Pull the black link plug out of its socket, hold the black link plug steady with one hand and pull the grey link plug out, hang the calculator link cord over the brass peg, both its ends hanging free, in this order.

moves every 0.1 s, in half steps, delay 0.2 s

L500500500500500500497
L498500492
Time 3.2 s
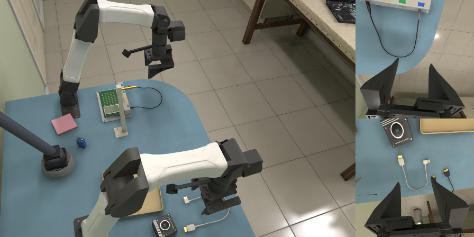C553 R532699322498600500469499595075 L485701461500600498467502595075

L495500481501498498492
L491502461
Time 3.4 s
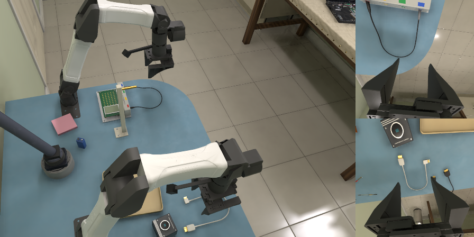C553 R532699322498600500469499595075 L485701461500600498467502595072

L483508438503498497489
L480508416
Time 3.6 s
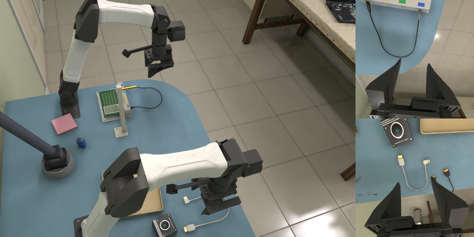C553 R532699322498600500469499595075 L485702460500600498468502595064

L477510401506498492490
L477512392
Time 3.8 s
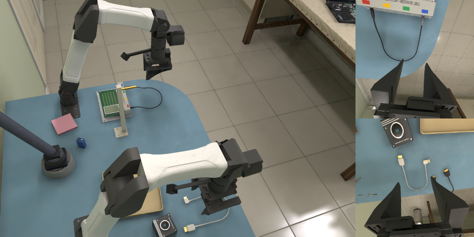C553 R532699322498600500469499595075 L483704456497600497468502595053

L476516389508494490492
L479518392
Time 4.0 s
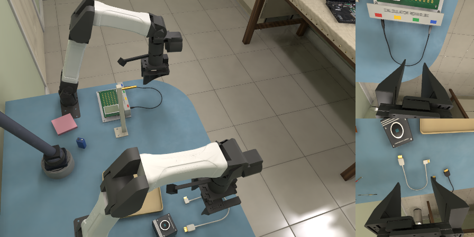C553 R532699322498600500469499595075 L481705448497600498470501595043

L481518402508490490497
L487514421
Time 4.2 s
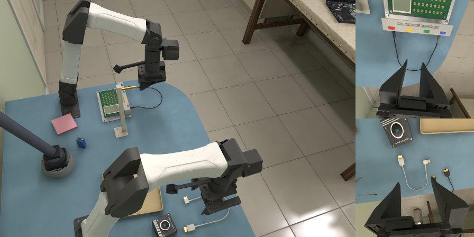C553 R532699322498600500469499595075 L478706442497600498471501596035

L494510442
L500504465
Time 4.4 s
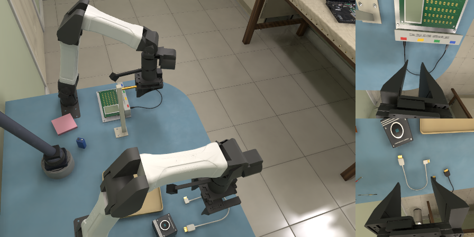C553 R532699322498600500469499595075 L476708432497600499471500596032

L504500483
hold
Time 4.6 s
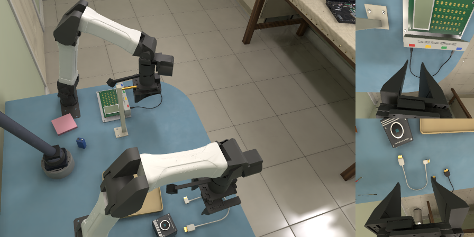C553 R532699322498600500469499595075 L475709427498600500470500595032

hold
hold
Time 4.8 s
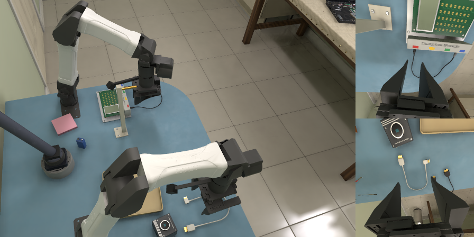C553 R532699322498600500469499595075 L475709426498600500469499595032

L501500498501494494500
L498508492497490495500
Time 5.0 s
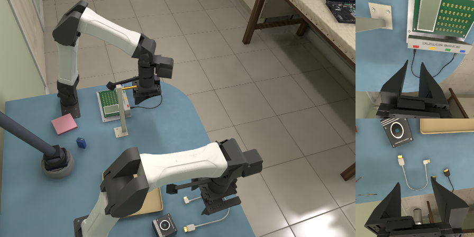C553 R532699322498600500469499595075 L475709426499600500468499595032

L493522487493486496500
L490534484489480496497
L492540483487480497500
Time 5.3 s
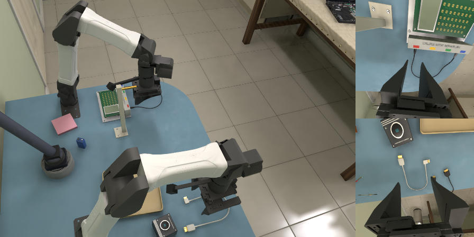C553 R532699322498600500469499595075 L475710426499600500467499594032

L496542482488482495495
L500536484490486492500
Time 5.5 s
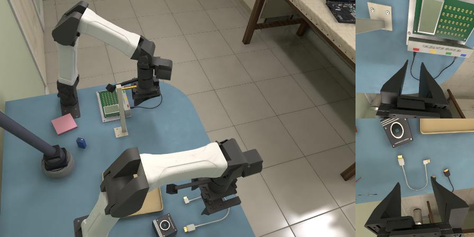C553 R532699322498600500469499595075 L474711426498600500465499594032

L501530487
L502520489
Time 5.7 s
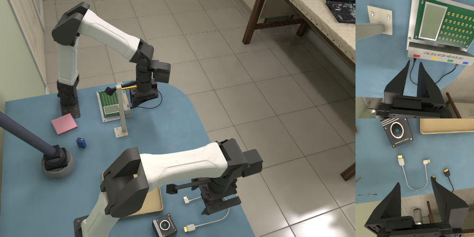C553 R532699322498600500469499595075 L472715425496600498462500592024

L502510489
L504502491
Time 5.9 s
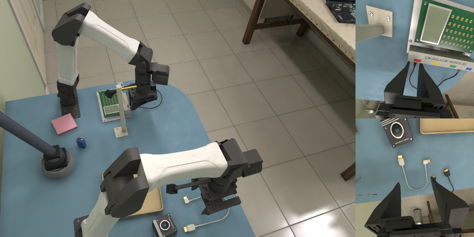C553 R532699322498600500469499595075 L471718424496600497459502591024

L506496492496496491497
hold
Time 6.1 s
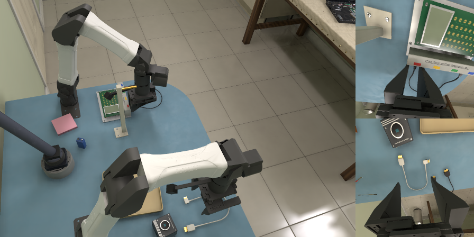C553 R532699322498600500469499595075 L470720424496600496458502591024

L504494493496496493479
hold
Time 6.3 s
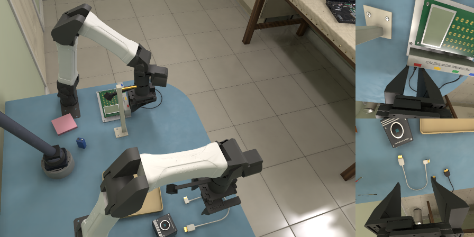C553 R532699322498600500469499595075 L471720424497600496458503591021

hold
hold
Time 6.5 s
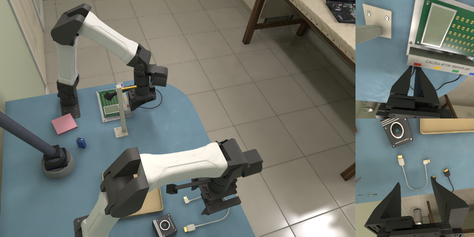C553 R532699322498600500469499595075 L471720424498600497458502591006

hold
hold
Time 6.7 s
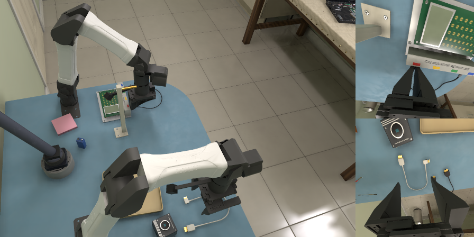C553 R532699322498600500469499595075 L471720424498600497458502591006

L524494498499500486500
L545492508505504476500
L575486513508502463500
L603480517509502451500
L628472521510500440500
L654466525512500429500
L671460527515498423500
L686454530517496416500
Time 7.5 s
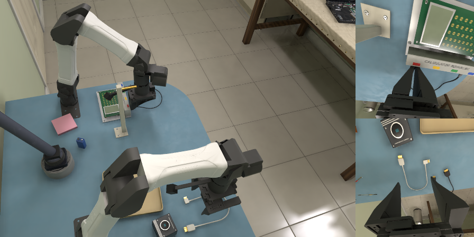C553 R532699322498600500469499595075 L471720424499600497458502591006

L695448532516494412500
L665446527511494425500
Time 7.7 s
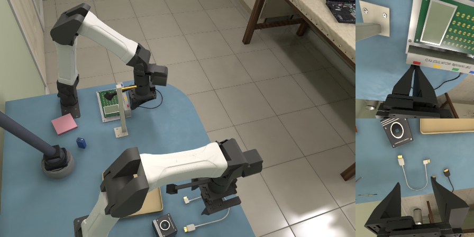C553 R532699322498600500469499595075 L474720425503600499459503591006

L604454523
L562464518507496470500
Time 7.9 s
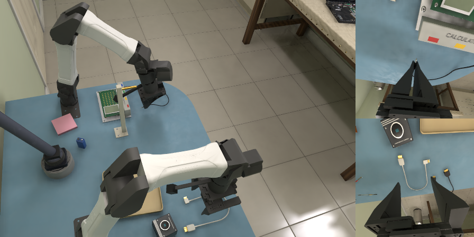C553 R532699322498600500469499595075 L488718427524597502459508591006

hold
hold
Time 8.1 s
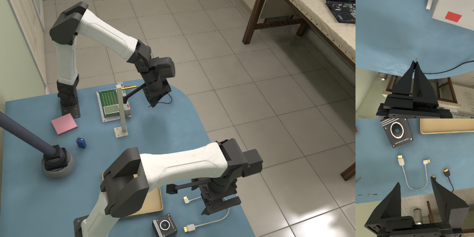C553 R532699322498600500469499595075 L494717428533594503459511590006

hold
L515490503500496500500
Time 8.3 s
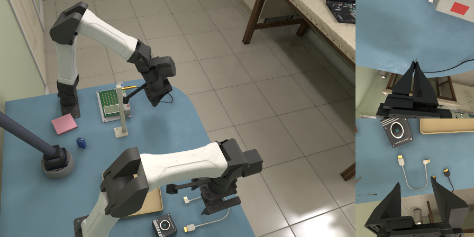C553 R532699322498600500469499595075 L495717428534594504458511590006

R500500498 L506508492497492515500
L508512480492488529500
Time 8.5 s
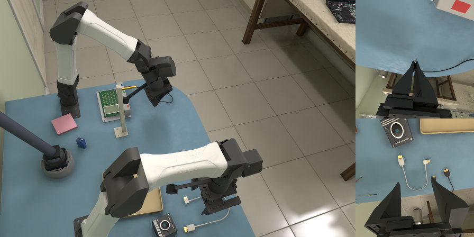C553 R532699322498600500469499595075 L495717428535594505458511590006

L508518463488484544500
L502522454484480555500
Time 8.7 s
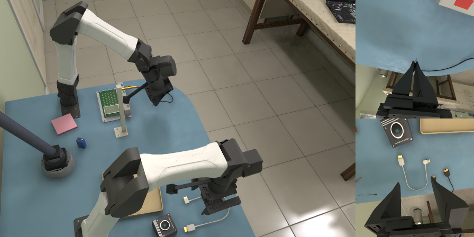C553 R532699322498600500469499595075 L496716428535594505458511590006

L495518446481478560500
L492512440480472556500
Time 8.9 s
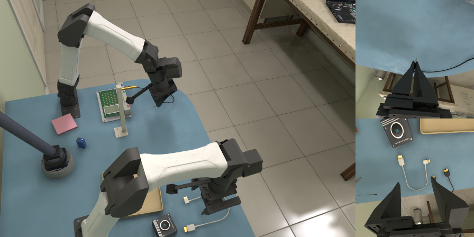C553 R532699322498600500469499595075 L499717427527596504455509589006

L487510435481466552500
L484512434486458544500
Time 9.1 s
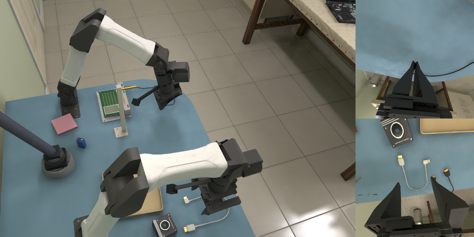C553 R532699322498600500469499595075 L501718424517599502450507586006

L485512429490450535500
L489516427492444529500
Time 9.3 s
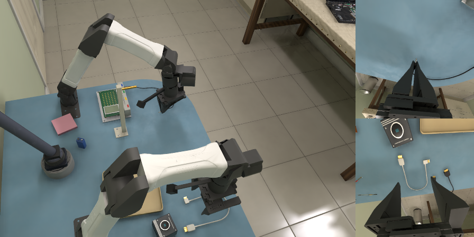C553 R532699322498600500469499595075 L503719421510599499446506584006

L495518425495438522500
L503520427498438517500
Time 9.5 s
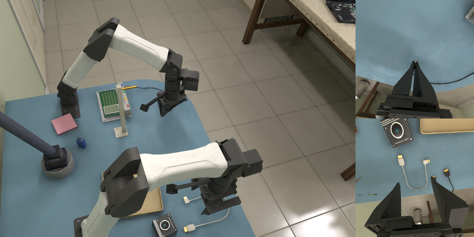C553 R532699322498600500469499595075 L502720416501600497436503577006

L512524429499438513500
L519528434498448509500
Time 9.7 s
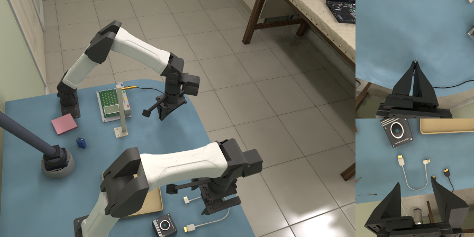C553 R532699322498600500469499595075 L502720413498600497430501571006

R498500500 L525530439497458505500
R495502514502496500500 L525528451496470501500
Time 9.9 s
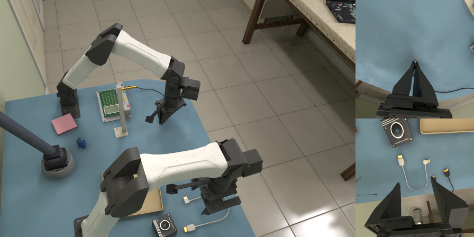C553 R532699322498600500469499595075 L502722408496600496420499560006

R488504529503490497494 L526526461496480499516
R478504556505480495500
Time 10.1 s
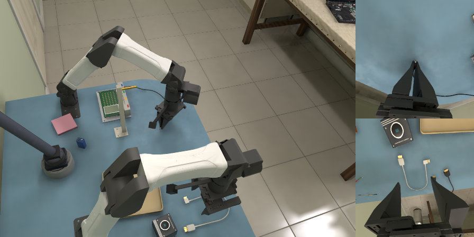C553 R532699322498600500469499595075 L503723404494600496415497552006

R467504586508470492495 L520512479497492497506
R458504617512462489500 L513498485
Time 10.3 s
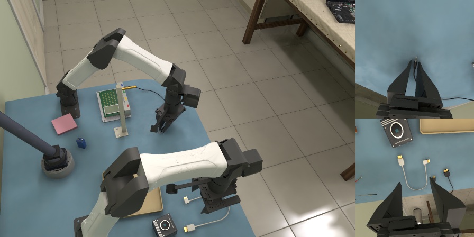C553 R531699322498600501468499595069 L503724402494600496413497549017

R456502636513456487494 L502482491498498500500
R459504649517452486500 L497454503497504497500
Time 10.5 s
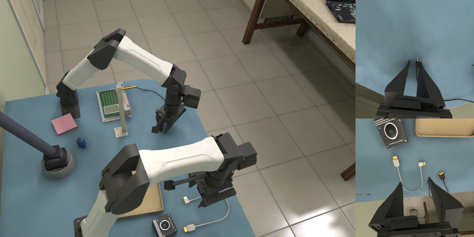C553 R529701328497600501461498592064 L504725402495600495412498547023

R465508656517450486495 L491424521496510493504
R466512660517450486500 L474412545494520493500
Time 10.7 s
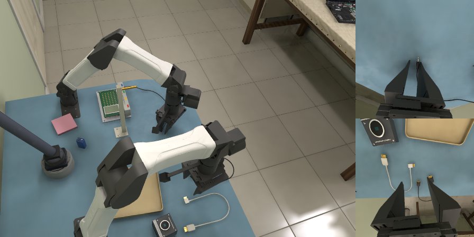C553 R526702335499600502453498588058 L504725401495600495412498547023

R470514659515450486494 L457402570494528493500
R472518661515448486500 L443400600494536493500
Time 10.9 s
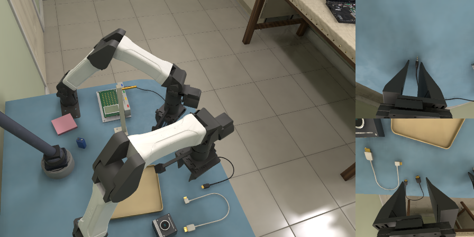C553 R522702345501600505443497582053 L504724402494600496412497547027

R468522660513448487494 L427414624495544497500
R464522654511448487500 L414436631496550499500
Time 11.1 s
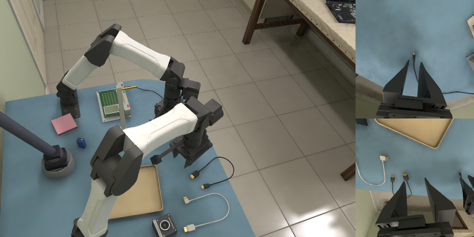C553 R518702358504600509431496572047 L502717406497600495415500552027

R464522650511448487496 L407454629497556497503
R464524642509452488500 L399470620496560493500
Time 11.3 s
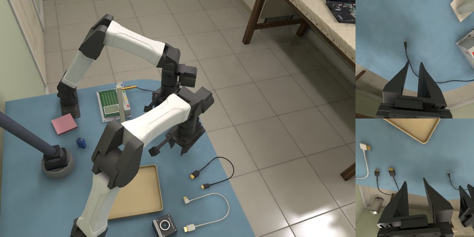C553 R515704369505599512423496563041 L499711416499600495418502558027

R465530630506456490500 L393478614498560490500
R468538610500466492500 L391486606497562486500
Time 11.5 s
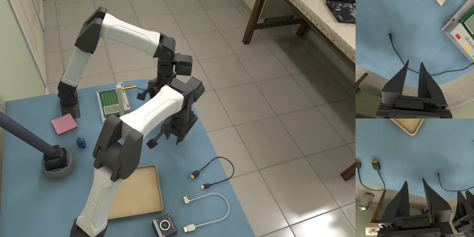C553 R512704380506599515416497553037 L493709425498600495424502565030

R472546591497476495497 L394494601496560484500
R477554567493488497500 L403502595496558484500
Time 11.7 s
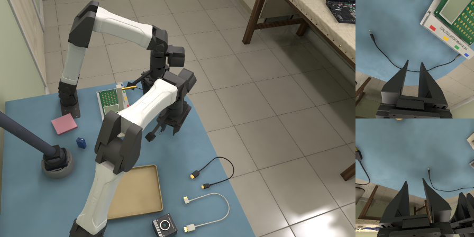C553 R509706389507598519410498544037 L484707434497600495432502573030

R482556545490496500500 L415506586499554486500
R488550529490502500500 L436506567499546486503
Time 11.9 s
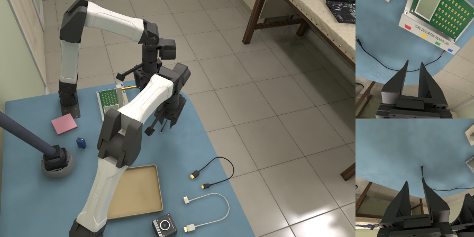C553 R507708397507598521408498539034 L476707441498600494440503580030

R492540518 L456504549499538488500
R496526509 L478502530
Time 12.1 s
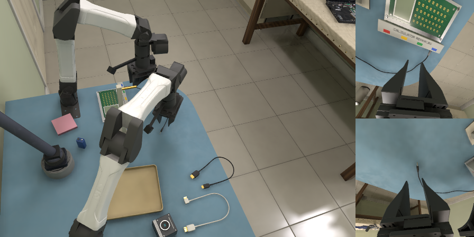C553 R505712401506598519407499537034 L469708447498600494448504585030

hold
hold
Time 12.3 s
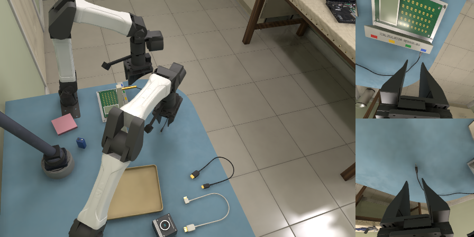C553 R505714402506598518407499537034 L465708451499600494454505589033

R497510503
L502498500
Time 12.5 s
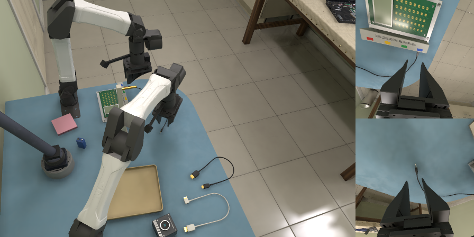C553 R505714402507598518408499538034 L464708452500600495458505591033

hold
hold
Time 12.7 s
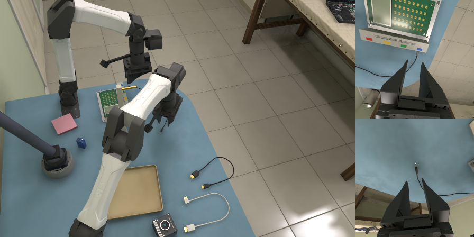C553 R505714402507598518408499538034 L465708452500600495459505591033

R494522501 L498504500
R492532500494506501500 L497514503500502498500
R489548498492510502500 L494530508500504500500
R487562499493512504497 L493544512499504504497
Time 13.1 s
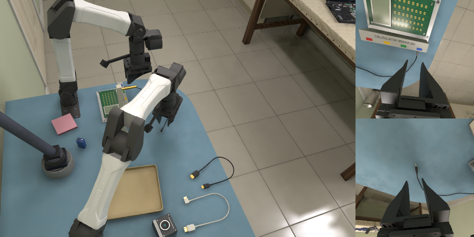C553 R505714402507598518408499538034 L465708452500600495460505591033

R485572497491514504500 L491554512501504506500
R487572499493512504500 L491562512
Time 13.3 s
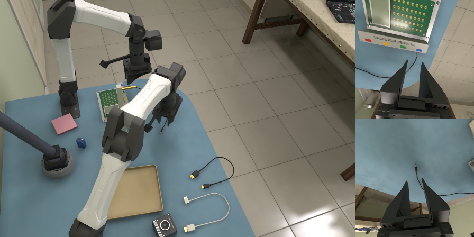C553 R505714402507598518408499539034 L464709452500600495460505592033

R490566502 L490564509501502506500
R493562506496508501496 L491558506503502503494
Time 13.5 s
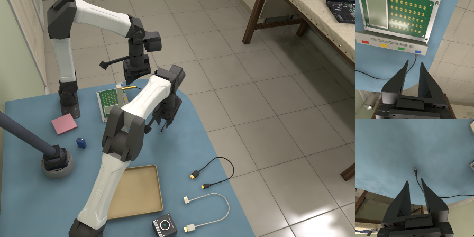C553 R504717402506598517409499541031 L464711453499600495460505592030

R495558505 L494544508504502499500
R497554505 L496532507
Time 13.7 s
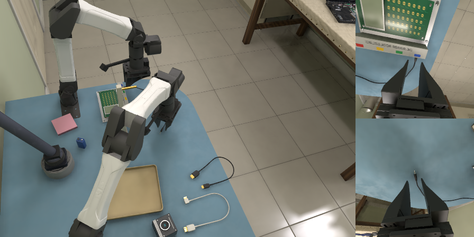C553 R503721401506599515410498543031 L462716453497600494461504592030

R497550503 L496522507505502495500
R496546499
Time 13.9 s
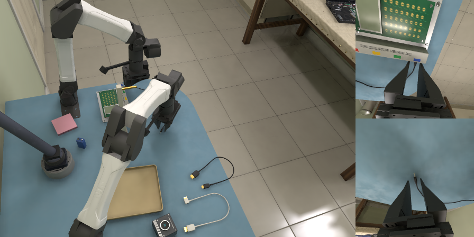C553 R503723402505599515410498544027 L462719453496600494461504592024

L498508509505502495500
L500502508505502495497
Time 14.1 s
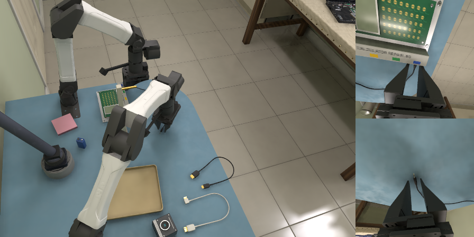C553 R503724402506599515411498545027 L461720452497600494461504592024

hold
R495532497494500501473
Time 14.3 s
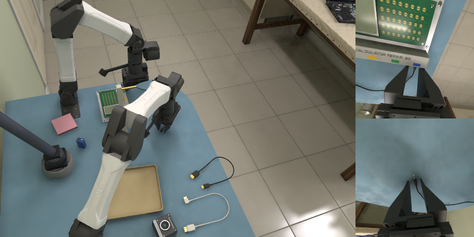C553 R503725402506599516411498545027 L461721452497600494461504592024

L498498509505500495479
hold
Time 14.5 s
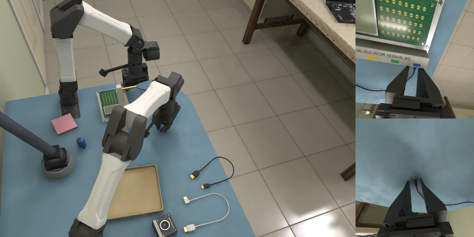C553 R503725402506599516411498545027 L461721452497600494461504592021

hold
hold
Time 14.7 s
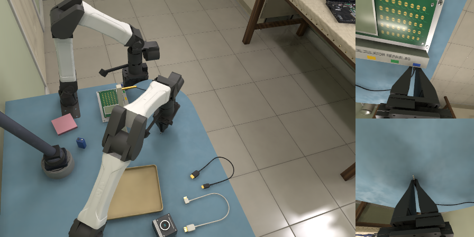C553 R503725402507599515411499545006 L461721453497600495461504592006

hold
L517504512504498491500
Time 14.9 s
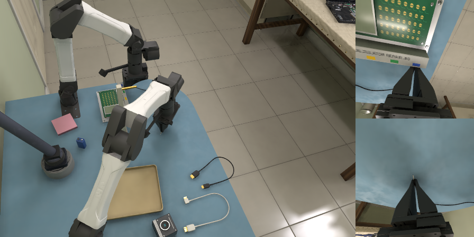C553 R503725402506599515411499545006 L461721453498600495461504592006

L540506519507496484500
L571502531512496471500
L603494544517496457500
L630486554520496446500
L653478565526496434500
L673470572528496426500
L689462579532496418500
L696456581533496414500
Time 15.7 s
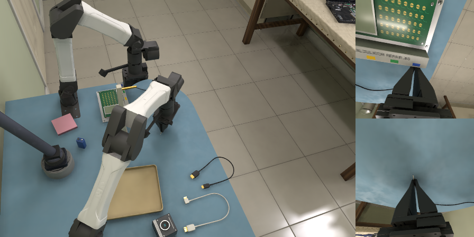C553 R503725402507599515411499545006 L462721453499600495461504592006

L662452569528496428500
L597462545
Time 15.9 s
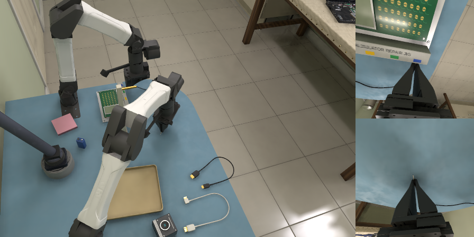C553 R503725402507599515411499545006 L468721455508600498461505592006

hold
hold
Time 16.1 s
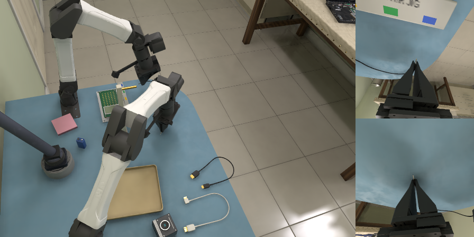C553 R503725402507599515411499545006 L480719459525597504462506592006

hold
hold
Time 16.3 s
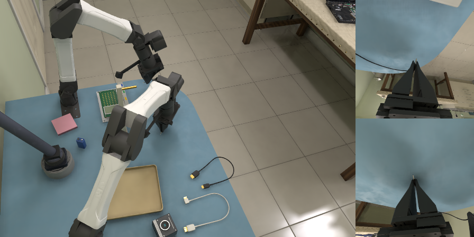C553 R503725402507599515411499545006 L485718461533594507462507592006

R492508494500498500500 L512464509505500488500
R493480487504496501500 L502450500505506488500
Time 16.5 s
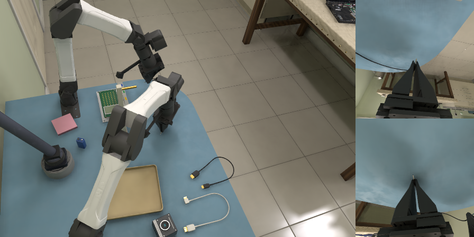C553 R503725402507599515411499545006 L486718462534594507462507592006

R493448471509494502500 L493426489505512485500
R492414450509490504500 L486402477504518483500
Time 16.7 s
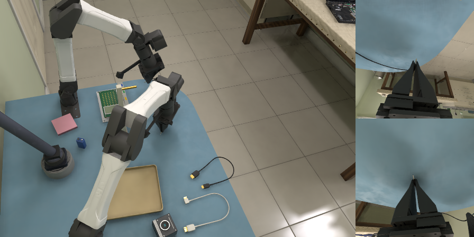C553 R503725402507599515411499545006 L486718462534594507462507592006

R489380435511488504500 L475386465504524483500
R489350429517486502500 L469382456502528483500
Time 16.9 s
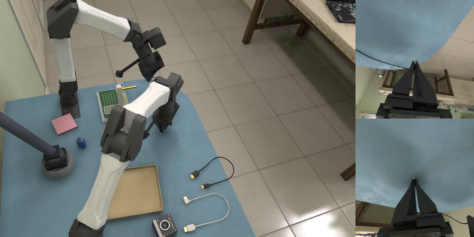C553 R503725400506599516411498545006 L486714461538592508464507593006

R490336422518488500500 L466378451502532483500
R486338415518486500500 L462378451502532483500
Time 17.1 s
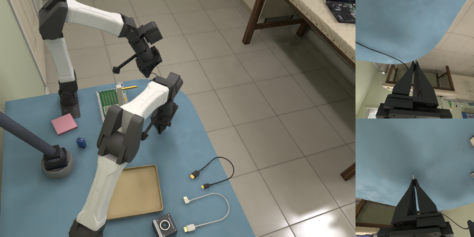C553 R502719396505598517410497543006 L484707460542590508467507594006

R481350412518486500500 L456376455502532483500
R476362407518486498500 L453374456502532483500
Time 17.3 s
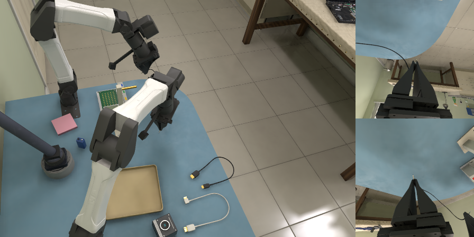C553 R503707392506597523409496541006 L483699457546588506473507596006

R474368406518486498500 L448376455502532483500
R471370404520486497500 L443378452502532483500
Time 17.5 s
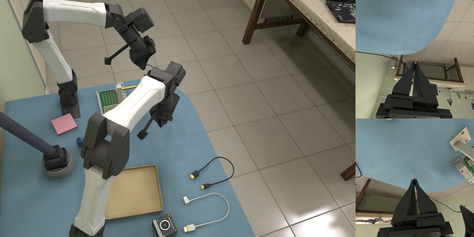C553 R502696387507596529408495539006 L481691455551586505479507598006

R468370407522484497500 L437384449502534483500
R462374408524484496500 L430388447502534483500
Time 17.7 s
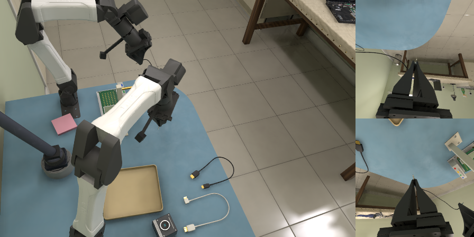C553 R501687381508594533407494537006 L478683453556583503485506599006

R456378410525484494500 L426392446502534483500
R451386415525484494500 L426400446503532485500
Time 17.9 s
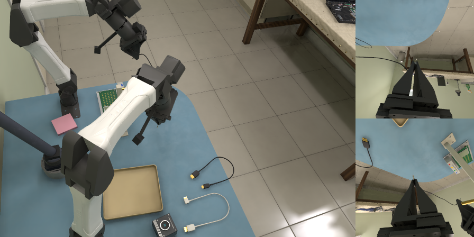C553 R500677376509591540406494534006 L475675450560580500492506599006

R454402429523486494500 L433418452501528487500
R462422445518488496500 L445440459500524492500
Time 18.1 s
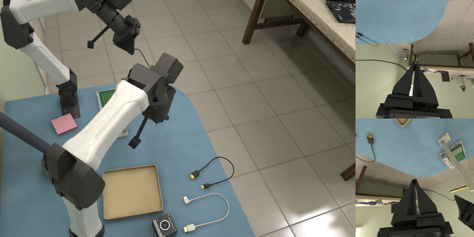C553 R498668370510588547405495532006 L471667448564577498498505600006

R473450463512490497500 L458466471
L472484478
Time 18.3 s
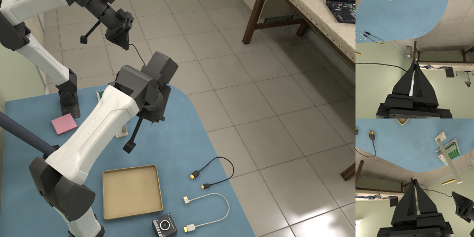C553 R496660365511584552404495529006 L467660445567574495504503600006

R491482490
hold
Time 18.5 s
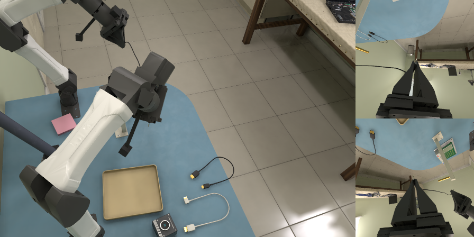C553 R494658363511583555404495527006 L465658443568573493507503600006

hold
hold
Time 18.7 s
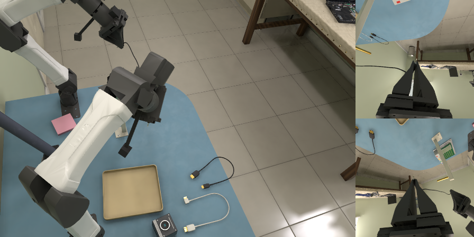C553 R493657363510583555404495526006 L464658443567574492508504600006

R483492490500496502500 L483500488500508500500
R468498487501492506500 L470508485500512500500
R447500484504486507500 L450512479500518498500
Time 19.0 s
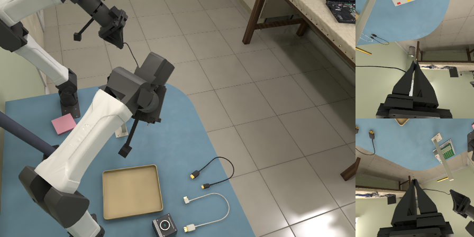C553 R493658363510583555404494526006 L464659443567574492508504600006

R430502482508480508500 L434520472499524494500
R430520482511476510500 L441538475499528494500
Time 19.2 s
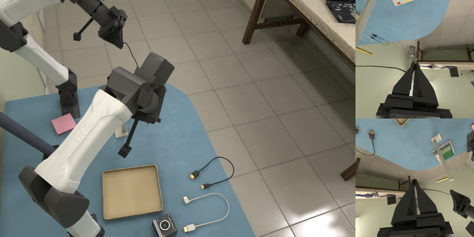C553 R493658362509583555403494525006 L463658443567574492509503600006

R444540491512476509500 L459558481499532494500
R474568502513478511500 L484590485497536497500
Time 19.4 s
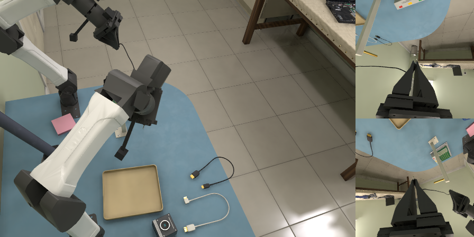C553 R490658361507583555403492523006 L460659442568573490512503599006

R495598515511480512500 L507616486494540501500
R508622533510480514500 L528630479490544500500
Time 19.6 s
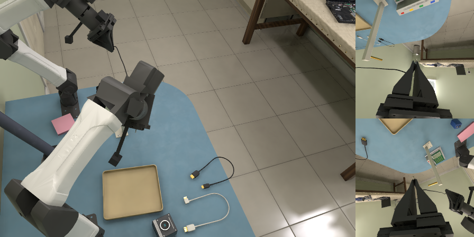C553 R485660359502583556402489519006 L455661441569571487516502599006

R513640548510480514500 L542630470487546497500
R503640567514478515500 L549624456482548494500
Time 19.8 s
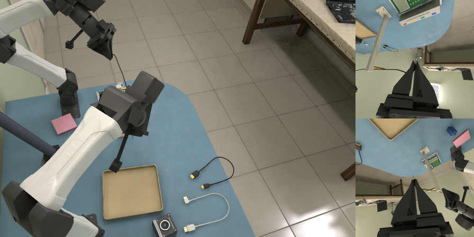C553 R483666358496583556402485515006 L453669440566573482522505597006

R495638583518478516500 L552616441477548491500
R486628598521482518500 L550604426473544490500
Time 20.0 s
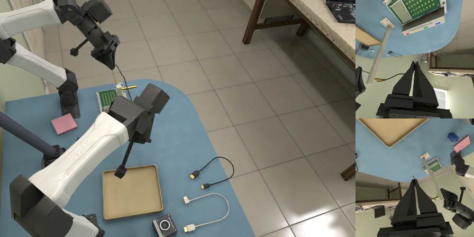C553 R483679359489583554403480512006 L454682438560575471532510594006

R480614605525484517500 L550588416469540489500
R472592609526486516500 L549572412469534489500
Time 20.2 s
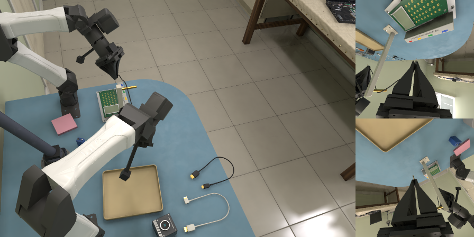C553 R482689363483582555404475508006 L457692434555574461541516590006

R470576608525490517500 L547558413469530489500
R471562605523494517500 L546546415469526491500
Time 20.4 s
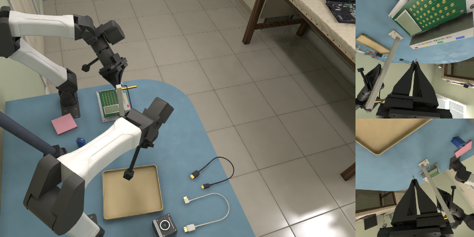C553 R481698369477579557404471502006 L458699428550571451550523584006

R472550599520496516500 L540536419471522492500
R475538584518496514500 L533524433473518492500
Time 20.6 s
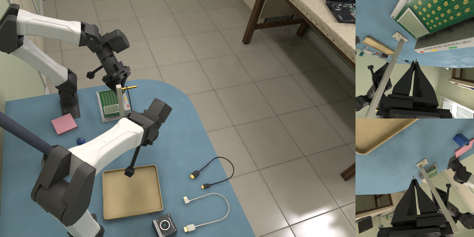C553 R479703376473576559405467498006 L461704422546568443556528578006

R478530565 L526518447480514492500
R482520545511498510500 L518510465485508495500
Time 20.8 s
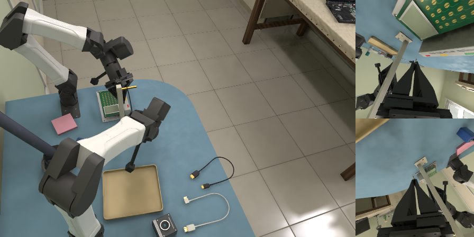C553 R477706382470573562406465496006 L463707417543564437560532573006

L511504477489504496500
hold
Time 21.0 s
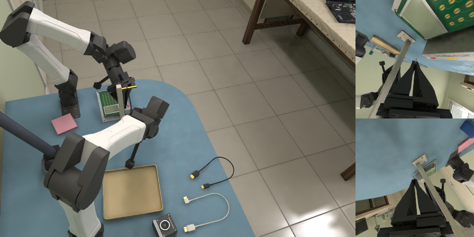C553 R476708387468570564407464494006 L465708414542561433563533570006

hold
hold
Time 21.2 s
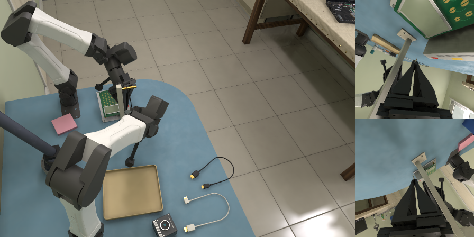C553 R476708389468569565407463493006 L466708413542559432564534569006

hold
R490512500497500507522 L496506491494502501522
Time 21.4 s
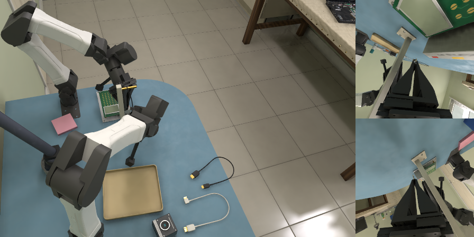C553 R476708389468568566407463493006 L466708413543559431564533569006

hold
hold
hold
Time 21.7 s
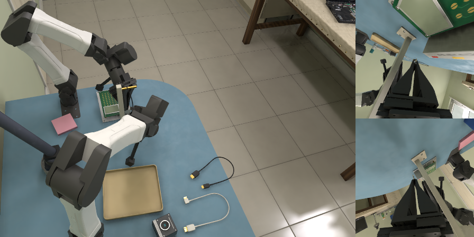C553 R476708389468568566407463493006 L466708413543559431564533569006

R489510498 L496502493
R495498489501498504500 L497492503497502497500
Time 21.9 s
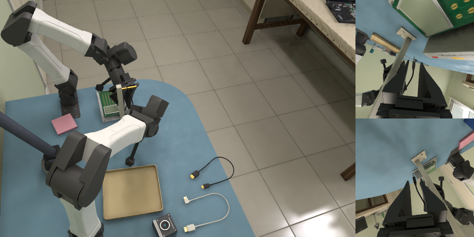C553 R476708389468568566407463493028 L466708413543559431564534569028

R500484475502500501507 L500478516500500492506
R509470459502500500500 L500460533504496489500
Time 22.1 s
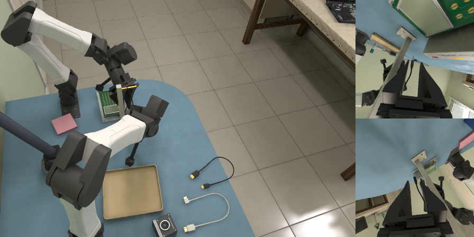C553 R476708389468568566407463493028 L466708413543559431564534569028

R517456441503500497509 L500440551505492485507
R532438425505502495500 L502422567507490484500
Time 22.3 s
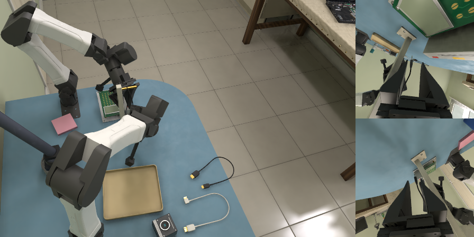C553 R476708389468568566407463493028 L467708413543558431564533569034

R543426414507504494506 L500416580508488484507
R551422410509506494500 L498426589506486490500
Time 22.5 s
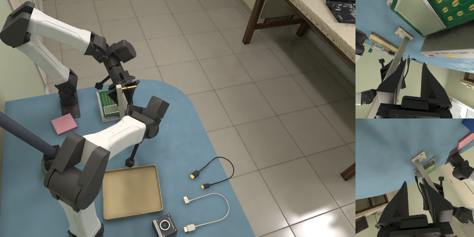C553 R477706387469568567407464494041 L466706416546559434562531572041

R555420411509506494503 L493442590503486497500
R546428425507504496500 L489454577500490500500
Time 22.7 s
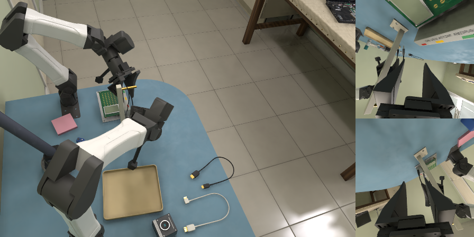C553 R482701383473567569406466496047 L468700423553558438560526576048

R534436445507500496500 L491466556499494502500
R516450465 L490476529
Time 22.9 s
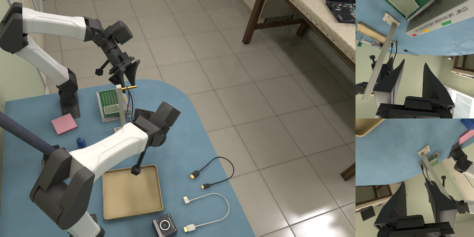C553 R487697376477566571405468499050 L469696431558558443556522580048

R502466481506494499500 L491484506496504501503
R493476489
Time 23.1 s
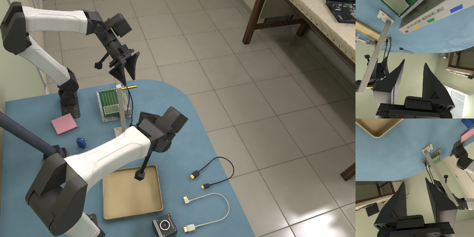C553 R491693371479566572405469502050 L469693437560559446552522582048

hold
hold
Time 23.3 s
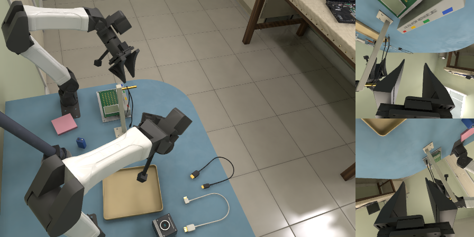C553 R492691370480566572405469501050 L468693439560560447552522583048

hold
hold
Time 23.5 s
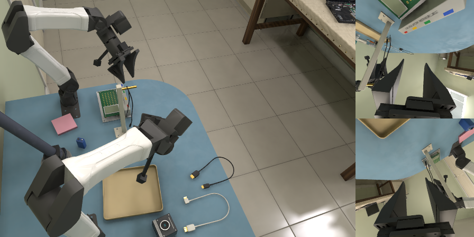C553 R491691369478566572405468501050 L468692438559560446552522582051

hold
hold
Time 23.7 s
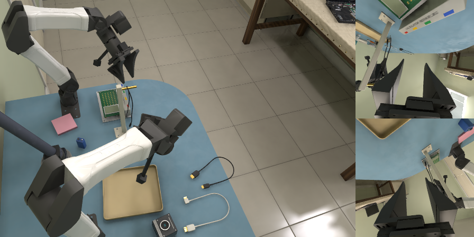C553 R491691369478566572405468500050 L467692438559560446552523582051

hold
hold
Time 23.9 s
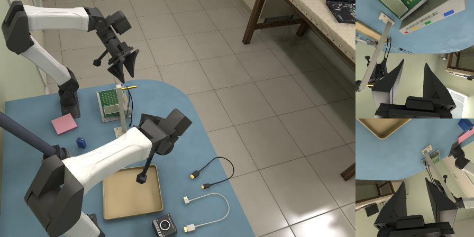C553 R491691369478566572405468500050 L467692438559560446552523582051

hold
hold
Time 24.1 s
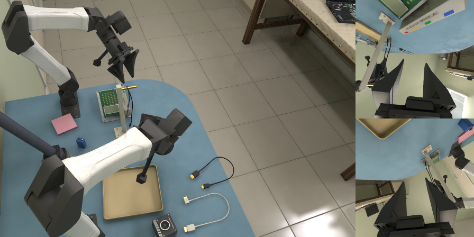C553 R491691369478566572405468500050 L467692438559560446552523582051

hold
hold
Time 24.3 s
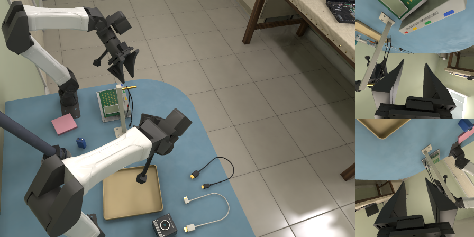C553 R491691369478566572405468500050 L467692438559560446552523582051

hold
hold
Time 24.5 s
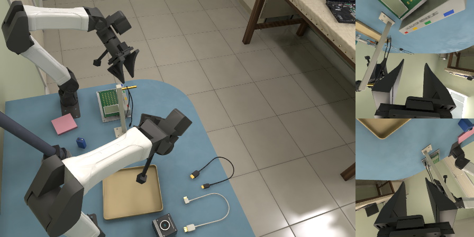C553 R491691369478566572405468500050 L467692438559560446552523582051

done
